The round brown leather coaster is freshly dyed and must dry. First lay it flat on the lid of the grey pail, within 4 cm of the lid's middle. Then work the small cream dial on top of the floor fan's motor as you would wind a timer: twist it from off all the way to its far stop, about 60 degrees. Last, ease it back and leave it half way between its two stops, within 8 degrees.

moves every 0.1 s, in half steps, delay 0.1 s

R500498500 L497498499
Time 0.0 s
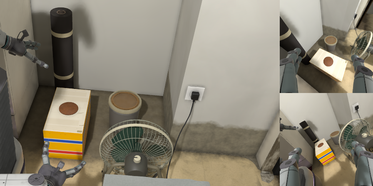C540 R460750449520518596588540474126t500425646i512574647m488574647e357707384 L415725568571558540545507411126t500575645i512426647m488426647e301634523

Le500500504
Le499494524
L498498501e500490539
Le502488549
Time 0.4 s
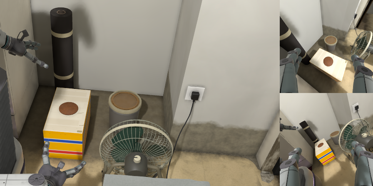C540 R460750449520518596588540474126t500425646i512574647m488574647e357707384 L415725568571558540545507411126t500575645i512426647m488426647e301632528

Le504486552
L497498499497496497500t500496500i500504500m500504500e504490548
L498504501487488494500t500490500i500510500m500510500e502506516
L501508502477476490500t500488500i500512500m500512500
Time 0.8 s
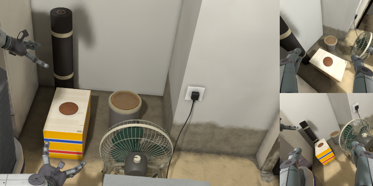C540 R460750449520518596588540474126t500425646i512574647m488574647e357707384 L415725568570559540548502413124t500571646i512430647m488430647e302631537

R497498499 L505512502465464484500t500489500i500511500m500511500
L505514502455456479500t500492500i500511500m500511500
L505516502453454480500t500494500i500511500m500511500
L505516502453454480500t500495500i500511500m500511500
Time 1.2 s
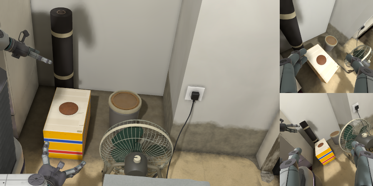C540 R460750449520518596588540474126t500425646i512574647m488574647e357707384 L416729569566562542570470435098t500559646i512444647m488444647e302638530

L505518502453454480500t500494500i500511500m500511500
L505516502455454479500t500493500i500511500m500511500
L506516504455454479500t500492500i500511500m500511500
L506516504452454478500t500492500i500505500m500505500
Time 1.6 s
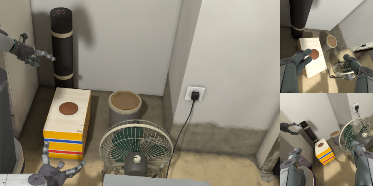C540 R460750449520518596588540474126t500425646i512574647m488574647e357707384 L418733569561567542578442478078t500552646i512457647m488457647e303645528

L506516504453454480500t500491500i500505500m500505500
L506516504455452479500t500491500
L505518502455450479500t500502500i500501500m500501500
L505516502455452479500t500490499i500511499m500511499
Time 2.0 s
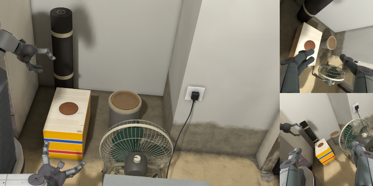C540 R460750449520518596588540474126t500425646i512574647m488574647e357707384 L419737570558571539567431527065t500543646i512461647m488461647e305651525

L506516504455452479500t500498500i500501500m500501500
L507516506458450480500t500496500e514540466
L508516503458448480500t500499500e515540468
L507518501458448480500t500499500e517538478
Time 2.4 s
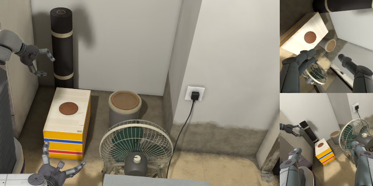C540 R460750449520518596588541474126t500425646i512574647m488574647e357707384 L421742571555575536537439570060t500540646i512463647m488463647e307659520

L506516504460448482500e519538473
L504516505460448482500e521538468
L506518504460446482500e518534480
L508516503460446482500e514528497
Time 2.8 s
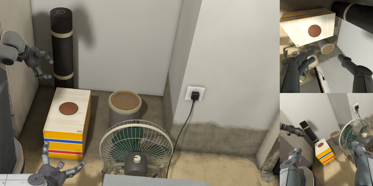C540 R460750449520518596588540474126t500425646i512574647m488574647e357707384 L422746572553578534497462592060t500539646i512462647m488462647e311666514

L506516504463446483500e515526509
L506518504462444485500e516530502
L506518504462444485500e516528507
L506516504464444485500e516526507
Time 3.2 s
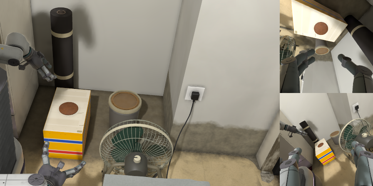C540 R460750449520518596588540474126t500425646i512574647m488574647e357707384 L424750572548581532455491589060t500539646i512462647m488462647e314671515

L506516504464444485500e520528507
L508516503464442485500e522530500
L508518503464442486500e523532499
L506520504464444486500e527532491
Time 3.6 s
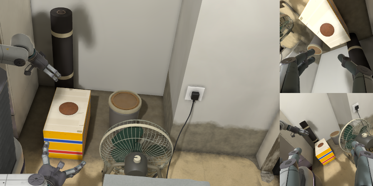C540 R460750449520518596588540474126t500425646i512574647m488574647e357707384 L425755573544585530423519560060t500539646i512462647m488462647e318677515

L506520504464442486500e527530491
L506520504465442488500e523528499
L506522504467442487500e522528502
L506524504467442487500e523528499
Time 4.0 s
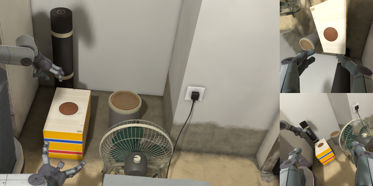C540 R460750449520518596588540474126t500425646i512574647m488574647e357707384 L427759574541587526409536521060t500539646i512462647m488462647e322682514

L506526504467440487500e523524504
L508526503467440487500e526524500
L506532504468440489500e529526497
L506536504470440490500e527526502
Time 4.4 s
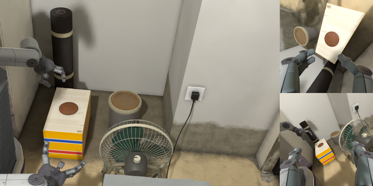C540 R460750449520518596588540474126t500425646i512574647m488574647e357707384 L428767575538590521417543464060t500539646i512462647m488462647e328688514

L508536503470438490500e522522513
L508538503470436490500e521522520
L506540504473438492500e527524508
L506546504474436493500e530526510
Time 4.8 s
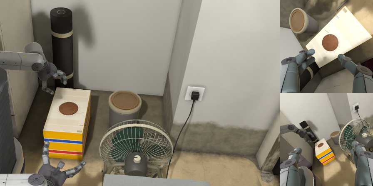C540 R460750449520518596588540474126t500425646i512574647m488574647e357707384 L430776576535592519447536423060t500539646i512462647m488462647e333693516

R500496500 L509546505472436494500e532524511
L507548506473436496500e533524513
L506548504474436495500e530522516
L506546504476440494500e533522506
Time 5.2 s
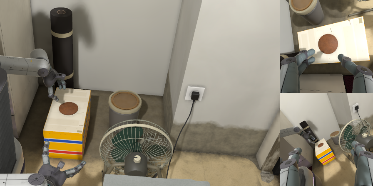C540 R460750449520518596588540474126t500425646i512574647m488574647e357707384 L431787576530594515491519402060t500539646i512462647m488462647e339698519

L508536503479448496500e529520503
L503524501486464497500e517510510
L500510500493482499500e504504511
L500500500e502502506
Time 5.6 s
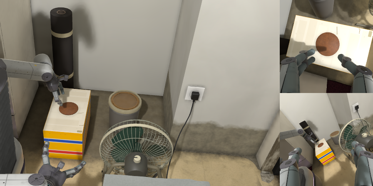C540 R460750449520518596588540474126t500425646i512574647m488574647e357707384 L433793577528595513519507402060t500539646i512462647m488462647e343700520

Le503502501
hold
hold
hold
L500494500
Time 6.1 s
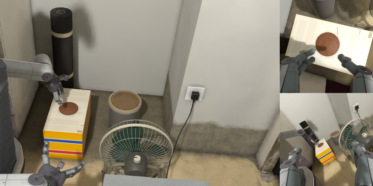C540 R460750449520518596588540474126t500425646i512574647m488574647e357707384 L433793577528595513519507402060t500539646i512462647m488462647e343700520

hold
hold
hold
L495510498
L491524495
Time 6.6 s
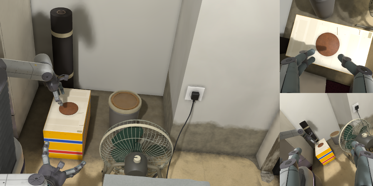C540 R460750449520518596588540474126t500425646i512574647m488574647e357707384 L433793577528595513519507402060t500539646i512462647m488462647e343700520

L491538493
L491544493
L493542492
L496536495
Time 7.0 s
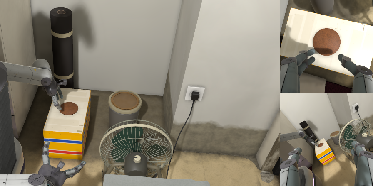C540 R460750449520518596588540474126t500425646i512574647m488574647e357707384 L431802576528595513519507402060t500539646i512462647m488462647e345702520

L503524501
L510514509
L520506513500498500500
L530500520500494500500
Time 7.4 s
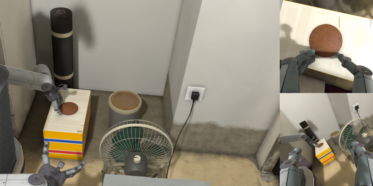C540 R460750449520518596588540474126t500425646i512574647m488574647e357707384 L432808576528595513519507402060t500539646i512462647m488462647e349704521

L542496528500486500500
L547498535500480500500
L549496541500478500500
L543496543500478500500
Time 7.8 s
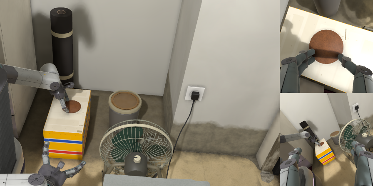C540 R460750449520518596588540474126t500425646i512574647m488574647e357707384 L441808583527595516530507405060t500539646i512462647m488462647e360708523

L539496549502476499500
L536498552500476500500
L532498552500478500500
L531498556500478500500
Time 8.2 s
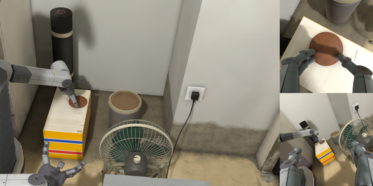C540 R460750449520518596588540474126t500425646i512574647m488574647e357707384 L449808594524595520546507412060t500539646i512462647m488462647e372711526

L529498555500480500500
L527496556502482499500
L519496548502484499500e539500532
L515496542500486500500
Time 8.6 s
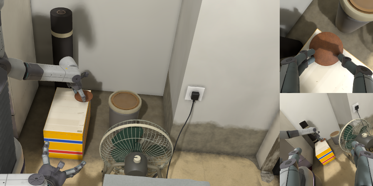C540 R460750449520518596588540474126t500425646i512574647m488574647e357707384 L455808606521595523559507419060t500539646i512462647m488462647e382712533

L512496530500490500500
L508496520500494500500
L504496509
hold
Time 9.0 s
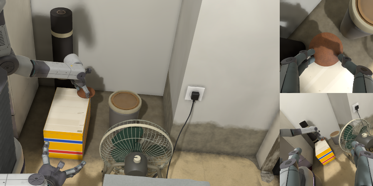C540 R460750449520518596588540474126t500425646i512574647m488574647e357707384 L458808612519595524564507423060t500539646i512462647m488462647e386711536

hold
L503498503
L507498508
L511498511
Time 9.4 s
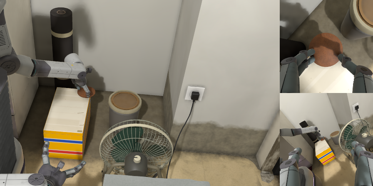C540 R460750449520518596588540474126t500425646i512574647m488574647e357707384 L458808612519595524564507423060t500539646i512462647m488462647e386711536

L510496509
L506496504
hold
hold
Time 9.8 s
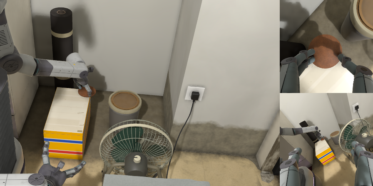C540 R460750449520518596588540474126t500425646i512574647m488574647e357707384 L460808614519595524564507423060t500539646i512462647m488462647e389711538

hold
L500494500t500505500i500494500m500494500
L500492500t500511500i500489500m500488500
L500490500t500516500i500484500m500484500
L499490503498502501500t500518500i500482500m500482500
L500490506496504500500t500516499i500483499m500484499
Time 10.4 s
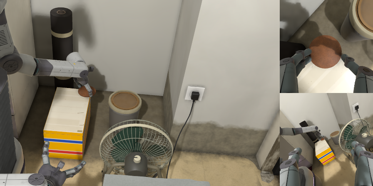C540 R460750449520518596588540474126t500425646i512574647m488574647e357707384 L460807614519595524564507423084t500551646i512451647m488450647e388711538

L504492511496504500500
L504496511496504500500
L504498509495504498500i500498500m500498500
L504500509496504500500
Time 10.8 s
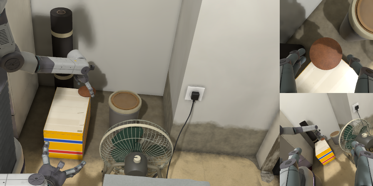C540 R460750449520518596588540474126t500425646i512574647m488574647e357707384 L461806616520596520561503421110t500564645i512437646m488437646e390710541

L503504507496502500500t500501500
L501512504497502499500
L499516503
L500514500
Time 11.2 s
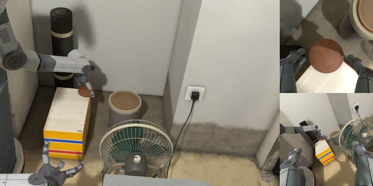C540 R460750449520519596588540474126t500425646i512574647m488574647e357707384 L461809618521596517560502420111t500565645i512437647m488437647e392710544

L500510500
L500504500
hold
L499496498
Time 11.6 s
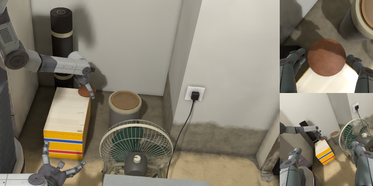C540 R460750449520519596588540474126t500425646i512574647m488574647e357707384 L462811618521596517560502420111t500565645i512437647m488437647e393709545

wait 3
L497498499t500494500i500506500m500506500
L497500499t500488500i500511500m500511500
Lt500488500i500512500m500512500
Lt500491500i500512500m500512500
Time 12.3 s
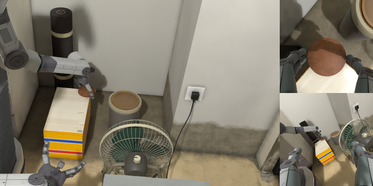C540 R460750449520519596588540474126t500425646i512574647m488574647e357707384 L461812617521596517560502420102t500560645i512441647m488441647e393709545

Lt500504500i500501500m500500501
Lt500500502i500503501m500501501
Lt500495502i500504501m500502501
Lt500492502i500505501m500506500
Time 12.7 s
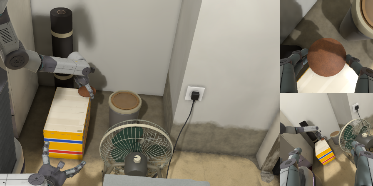C540 R460750449520518596588540474126t500425646i512574647m488574647e357707384 L461812617521596517560502420096t500559646i512446647m488446647e393709545

Lt500490500i500508500m500508500
Lm500508500
Lt500490500i500509500
hold
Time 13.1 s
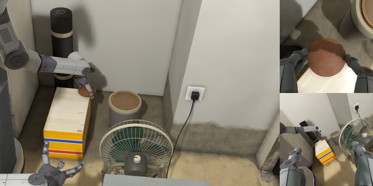C540 R460750449520519596588540474126t500425646i512574647m488574647e357707384 L461812617521596517560502420092t500557646i512447646m488449647e393709545

L499496498
hold
L499496498
hold
L499494498
hold
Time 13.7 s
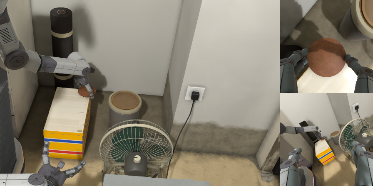C540 R460750449520519596588540474126t500425646i512574647m488574647e357707384 L461811617521596517560502420092t500557646i512447646m488449647e393709544

hold
L500496500
L500490500
L500476500
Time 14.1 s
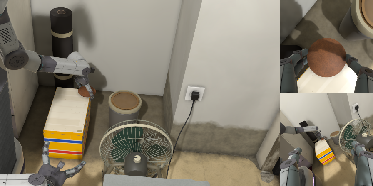C540 R460750449520519596588540474126t500425646i512574647m488574647e357707384 L461811617521596517560502420092t500557646i512447646m488449647e393709544

L502460499
L509446496
L531448492501502497500
L560462482505502496500
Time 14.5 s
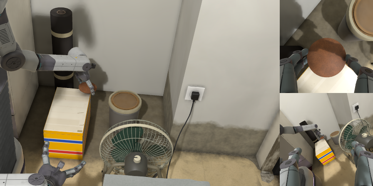C540 R460750449520518596588540474126t500425646i512574647m488574647e357707384 L464802616522596518559501419092t500557646i512447646m488449647e390710542

L585476476506502493500
L593486473508504493500
L599488473508504493500
L596490472508504493500
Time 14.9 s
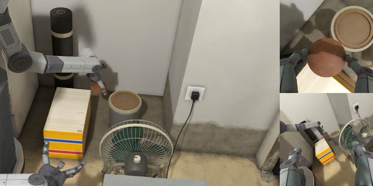C540 R460750449520519596588540474126t500425646i512574647m488574647e357707384 L484799611527594522557503418092t500557646i512447646m488449647e401709540

L597488474508504493500
L597490474508504493500
L585490476506504493500
L568490481504502494500
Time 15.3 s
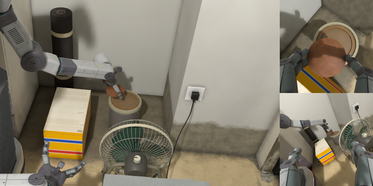C540 R460750449520518596588540474126t500425646i512574647m488574647e357707384 L503798606531591525555504417092t500557646i512447646m488449647e412707540

L542492487504502494500
L519494494
hold
hold
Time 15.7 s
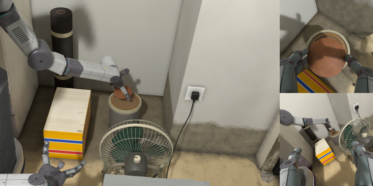C540 R460750449520518596588540474126t500425646i512574647m488574647e357707384 L511797604534590527554504416092t500557646i512447646m488449647e420704540

hold
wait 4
R500496500 L496500500
Re502510499 L496508500501500502500e511512491
Re499518498 L496514500e519522482
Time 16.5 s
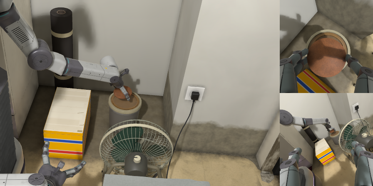C540 R460750449520518596588540474126t500425646i512574647m488574647e357707384 L510798604534590527554505416092t500557646i512447646m488449647e419704540

R497500499 L499512498e519524477
L506494500499500498500e519510482
Le513498490
hold
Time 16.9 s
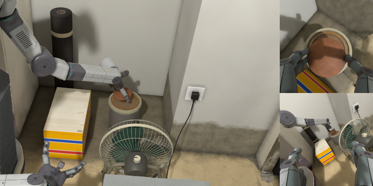C540 R460750449520519596588540474126t500425646i512574647m488574647e356710384 L511800604534590527554504416092t500557646i512447646m488449647e423708535

hold
hold
L503508501
L507520501
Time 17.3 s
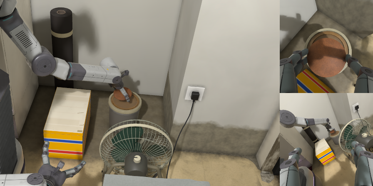C540 R460750449520518596588540474126t500425646i512574647m488574647e356710384 L511800604534590527554504416092t500557646i512447646m488449647e423708535

L508526503t500491500
L505528502
L503522501
L500512500
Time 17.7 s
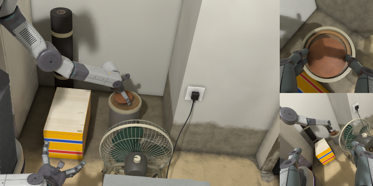C540 R460750449520519596588540474126t500425646i512574647m488574647e356710384 L513807605534590527554504416092t500557645i512447646m488449647e429704540

L497504499
L497502499
hold
hold
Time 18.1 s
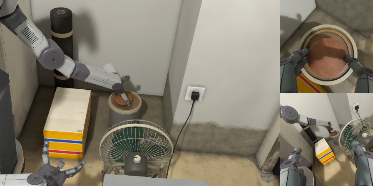C540 R460750449520518596588540474126t500425646i512574647m488574647e356710384 L513809605534590527554504416092t500557645i512447646m488449647e430703541

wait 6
Lt500495500i500504500m500503500
Lt500499500i500500501m500500501
Lt500501500i500499500m500499500
Lt500502500i500498500m500498500
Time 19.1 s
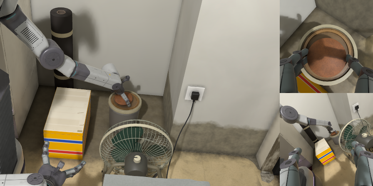C540 R460750449520518596588540474126t500425646i512574647m488574647e356710384 L513809605534590527554504416095t500558645i512445647m488447647e430703541

Lt500502500i500498500m500498500
Lt500503500i500497500m500497500
Lt500507500i500492500m500491500
Lt500506501m500491500
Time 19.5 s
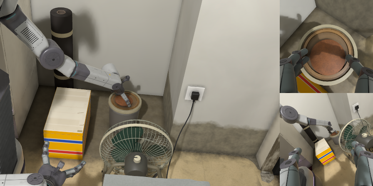C540 R460750449520518596588540474126t500425646i512574647m488574647e356710384 L513809605534590527554504416102t500562645i512442647m488444647e430703541

Lt500503501
hold
Lt500499500
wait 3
L496480495t500494500i500505500m500504500
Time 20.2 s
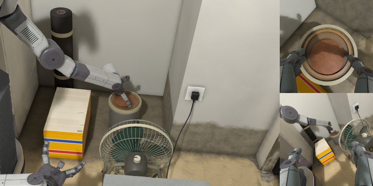C540 R460750449520518596588540474126t500425646i512574647m488574647e356710384 L513809605534590527554504416111t500564646i512437647m488437647e430703541

L490462491502502499500t500489500i500511500m500509499
L484446483503506501500t500489500i500512500m500510499
L481436475501510504500t500492500i500512500m500510500
L483428457502516506500t500495500i500512500m500512500
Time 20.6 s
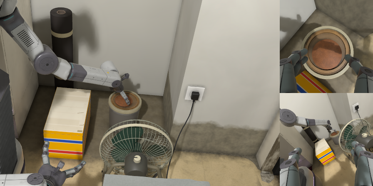C540 R460750449520518596588540474126t500425646i512574647m488574647e356710384 L511801602534590527552506415091t500554646i512447647m488446646e421709533

L487428441505522507500t500496500i500512500m500512500
L492428428505526507500t500495500i500512500m500512500
L496430420506528509500t500493500i500512500m500512500
L497432417504528509500t500491500i500505500m500511500
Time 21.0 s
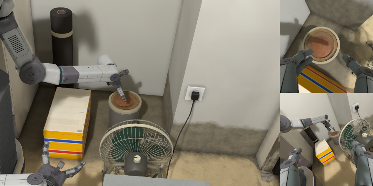C540 R460750449520518596588540474126t500425646i512574647m488574647e356710384 L508786589534591524536510407073t500549646i512460647m488459647e411713521

L496432415504528509500t500491500i500505500m500505500
L496432420506528509500t500491500i500504500m500505500
L497432417506528509500t500490500
L496430415504528509500t500491499i500508499m500510499e481500480
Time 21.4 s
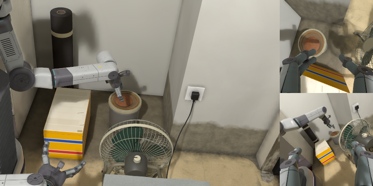C540 R460750449520518596588540474126t500425646i512574647m488574647e356710384 L507772571532592520515516402055t500539646i512467647m488467647e405713511

L497432417504528509500t500499500i500501500m500501500e476504505
L495434418504530511500t500495499i500503499m500502499e481504506
L496436415504530511500t500499500i500498500m500496500e492502497
L499444412504530509500t500499500e495502509
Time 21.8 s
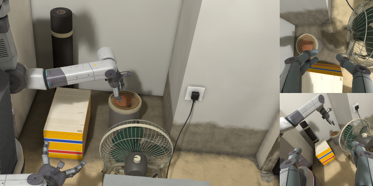C540 R460750449520518596588540474126t500425646i512574647m488574647e356710384 L506758553529594517492520402045t500533645i512471646m488471646e400714511

L500452403504532509500e497502510
L500468399504532511500e504498494
L502484398504530511500e510496481
L504498397504530509500e511496480
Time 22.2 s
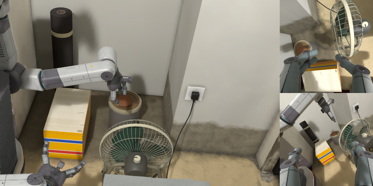C540 R460750449520518596588540474126t500425646i512574647m488574647e356709384 L507749531526596514468522408047t500532645i512469646m488468646e400714510

L506508396506530509500
L508516397506530509500
L510520397504530509500e525496507
L509526399504530509500e529496514
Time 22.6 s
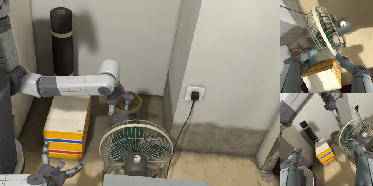C540 R460750449520518596588540474126t500425646i512574647m488574647e356710384 L508752508522597513447523418047t500533645i512469646m488468646e403713507

L510532403504530509500
L521538412504528509500
L532546425503528507500
L546556447503528507500
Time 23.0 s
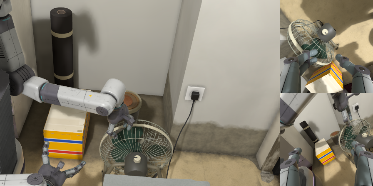C540 R460750449520518596588540474126t500425646i512574647m488574647e356709384 L511759490518598512431521431047t500533645i512469646m488468646e409711506

L553562470503524507500
L559562491502520506500
L560560504500516504500
L551548508499514503500
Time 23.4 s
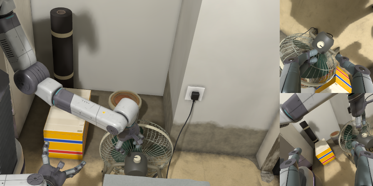C540 R460750449520518596588540474126t500425646i512574647m488574647e356709384 L524774482514598512417518447047t500533645i512469646m488468646e428703504

L537536507500510500500
L517518504500506500500
hold
hold
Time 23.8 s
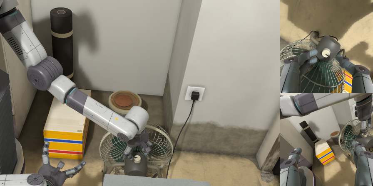C540 R460750449520518596588540474126t500425646i512574647m488574647e356709384 L531781483513598512414517452047t500533645i512469646m488468646e435699504

hold
hold
hold
L499496503
L499498503
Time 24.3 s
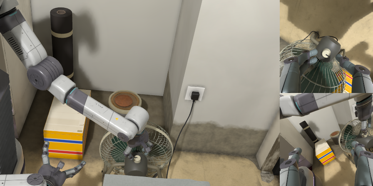C540 R460750449520518596588540474126t500425646i512574647m488574647e356709384 L531781483514598511414517452047t500533645i512469646m488468646e434699504

L499498503
hold
hold
L498504505
L499512509
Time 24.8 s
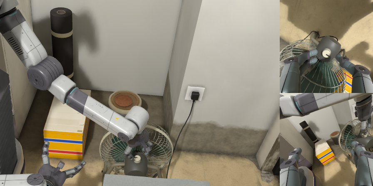C540 R460750449520518596588540474126t500425646i512574647m488574647e356709384 L531782484514598511414517452047t500533645i512469646m488468646e434699504

L502522514
L500526517
L499524513
L499520507
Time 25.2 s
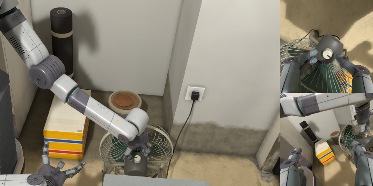C540 R460750449520518596588540474126t500425646i512574647m488574647e356709384 L531788487513598511414517452047t500533645i512469646m488468646e436698505

L500518504
L499514503
L499508503
L496506501
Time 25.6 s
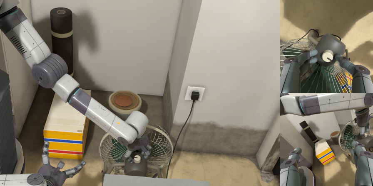C540 R460750449520518596588540474126t500425646i512574647m488574647e356709384 L531792487514598511414517452047t500533645i512469646m488468646e438696504

L496502501
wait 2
Lt500497500i500502500m500502500
Lt500492500i500508500m500508500
Lt500488500i500511500m500512500
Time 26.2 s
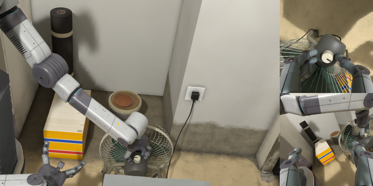C540 R460750449520518596588540474126t500425646i512574647m488574647e356709384 L531793488514598511414517452045t500531645i512470646m488469646e439695504

Lt500488500i500511500m500511500
Lt500495500i500511500m500511500
Lt500497499i500499500m500499500
Lt500492496i500501498m500502498
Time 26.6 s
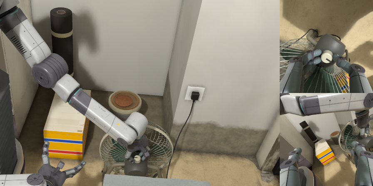C540 R460750449520518596588540474126t500425646i512574647m488574647e356709384 L531793487513598511414517452026t500524646i512482646m488481647e439696504

Lt500485494i500504497m500505497
Lt500484494i500507497m500508497
Lt500484494i500508498m500510497
hold
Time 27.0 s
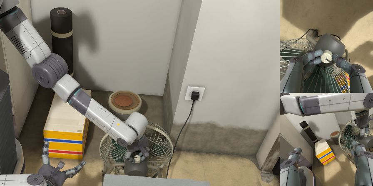C540 R460750449520518596588540474126t500425646i512574647m488574647e356709384 L531793487513598511414517452023t500522645i512484645m488481645e439696504

hold
L501492502499506498500
L501494502500516500500
L501494502502524499500
L501492504501532497500
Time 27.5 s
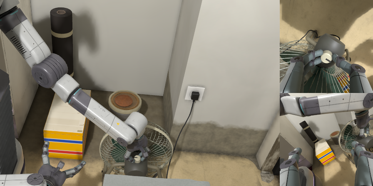C540 R460750449520518596588540474126t500425646i512574647m488574647e356709384 L531793487514598510409517461023t500522645i512484645m488481645e438696504

L501492504499534498500
L501494504500534500500
L501494504500534500500
L501492504499534498500
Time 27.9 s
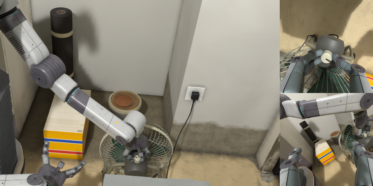C540 R460750449520518596588540474126t500425646i512574647m488574647e356709384 L531793487516599506403517484022t500522645i512484645m488481645e436699507

L503492501499534498500
L503494501502534499500
L503494501502534499500
L503492503499534498500
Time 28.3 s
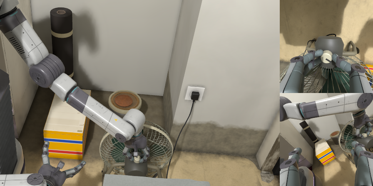C540 R460750449520518596588540474126t500425646i512574647m488574647e356709384 L531793487517599502402517509022t500522645i512484645m488481645e435700510

L503492503499534498500
L503492501499534498500
L503492501499534498500
L504492500500534500500
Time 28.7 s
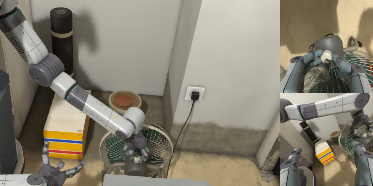C540 R460750449520518596588540474126t500425646i512574647m488574647e356709384 L530793488517599498406517530022t500522645i512484645m488481645e434701512

L504494500500536500500
L504492500499534498500
L504492500499528498500
L504492500499520498500
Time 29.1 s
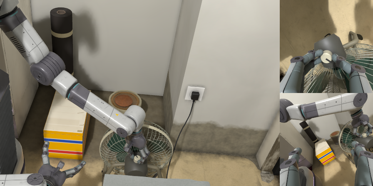C540 R460750449520518596588540474126t500425646i512574647m488574647e356709384 L530793488515599494417516554022t500522645i512484645m488481645e435701515

L504492500499512498500
hold
hold
hold
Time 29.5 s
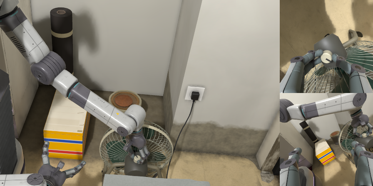C540 R460750449520518596588540474126t500425646i512574647m488574647e356709384 L530793488515599493420517557022t500522645i512484645m488481645e435701515

L504492499499494498500
L504492499499486498500
L504492499501478497500e509494494
L504494499501472497500e508494493
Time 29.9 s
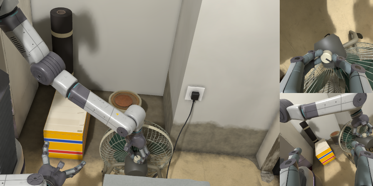C540 R460750449520518596588540474126t500425646i512574647m488574647e356709384 L530793488516599495415517549022t500522645i512484645m488481645e434701515

L504492499499470498500
L504492499499470498500
L504494500499468498500
L504492500499468498500
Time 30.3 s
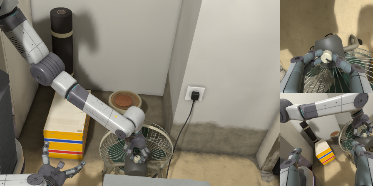C540 R460750449520518596588540474126t500425646i512574647m488574647e356709384 L530793488517599498406517529022t500522645i512484645m488481645e434701513

L504492500499470498500
L504494500499470498500
L504492500500474500500
L503492501502482499500
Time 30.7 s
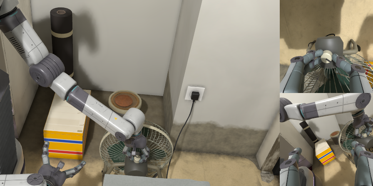C540 R460750449520518596588540474126t500425646i512574647m488574647e356709384 L531793488517599502402516508022t500522645i512484645m488481645e435700510

L503494501501490497500
hold
hold
hold
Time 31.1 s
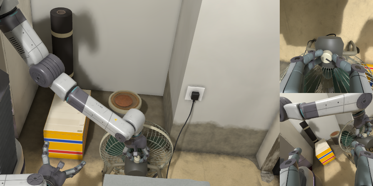C540 R460750449520518596588540474126t500425646i512574647m488574647e356709384 L531793488517599503402517504022t500522645i512484645m488481645e435700510

L503492501t500487496m500507498
L503490501t500495498i500502499m500503499
Lt500501500i500499500m500499500
L503490501t500501500
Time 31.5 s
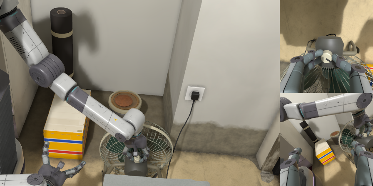C540 R460750449520518596588540474126t500425646i512574647m488574647e356709384 L531793488517599503402517504024t500523645i512484645m488481646e435700510

L503488501t500501500i500498500m500498500
L500488500t500501499i500497500m500497500
L499484498t500503499i500493500m500494500
L499476498t500510499i500486501m500488500
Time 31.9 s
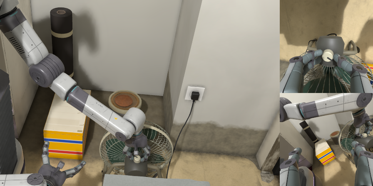C540 R460750449520518596588540474126t500425646i512574647m488574647e356709384 L531791488517598503402517504029t500526645i512482645m488479646e434701510

L496466495t500513500i500486501m500488501
L491456493t500508501i500489502m500490501
L483450490t500503501i500493501
L475446486
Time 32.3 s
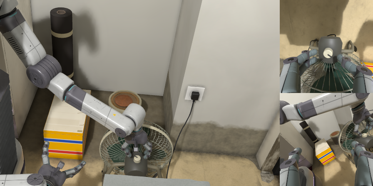C540 R460750449520518596588540474126t500425646i512574647m488574647e356709384 L530783486518598503402518504054t500537645i512467647m488466646e430704511

L467444483t500499500
L465444482
L470452484
L476462488
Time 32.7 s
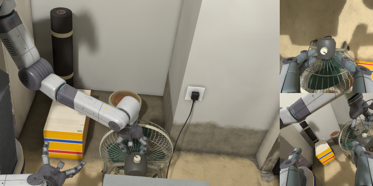C540 R460750449520518596588540474126t500425646i512574647m488574647e356709384 L523773482518598503402518504054t500536645i512465647m488466647e424707511

L487478494
hold
hold
hold
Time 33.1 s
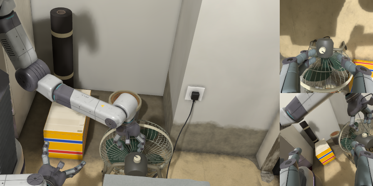C540 R460750449520518596588540474126t500425646i512574647m488574647e356709384 L521769481518598503402517504054t500536645i512465647m488466647e421708511

hold
hold
hold
hold
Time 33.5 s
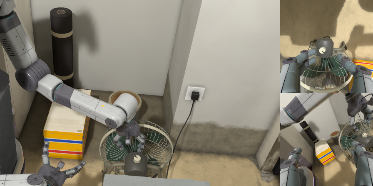C540 R460750449520518596588540474126t500425646i512574647m488574647e356709384 L521769481517598503402517504054t500536645i512465647m488466647e421708511

hold
hold
hold
hold
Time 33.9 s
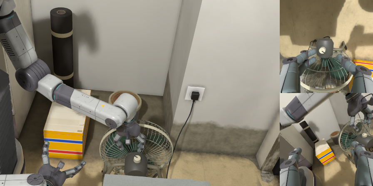C540 R460750449520518596588540474126t500425646i512574647m488574647e356709384 L521769481517598503402517504054t500536645i512465647m488466647e421708511

hold
hold
hold
hold
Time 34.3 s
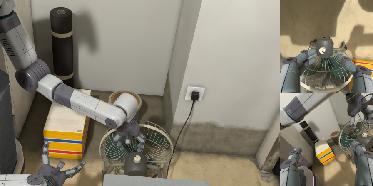C540 R460750449520518596588540474126t500425646i512574647m488574647e356709384 L521769481517598503402517504054t500536645i512465647m488466647e421708511

hold
hold
hold
hold
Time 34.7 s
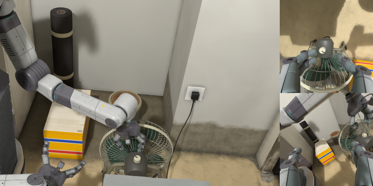C540 R460750449520518596588540474126t500425646i512574647m488574647e356709384 L521769481517598503402517504054t500536645i512465647m488466647e421708511

hold
hold
hold
hold
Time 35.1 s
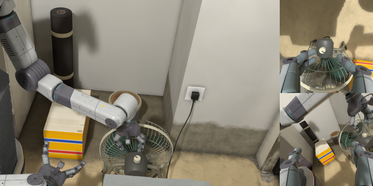C540 R460750449520518596588540474126t500425646i512574647m488574647e356709384 L521769481517598503402517504054t500536645i512465647m488466647e421708511

done
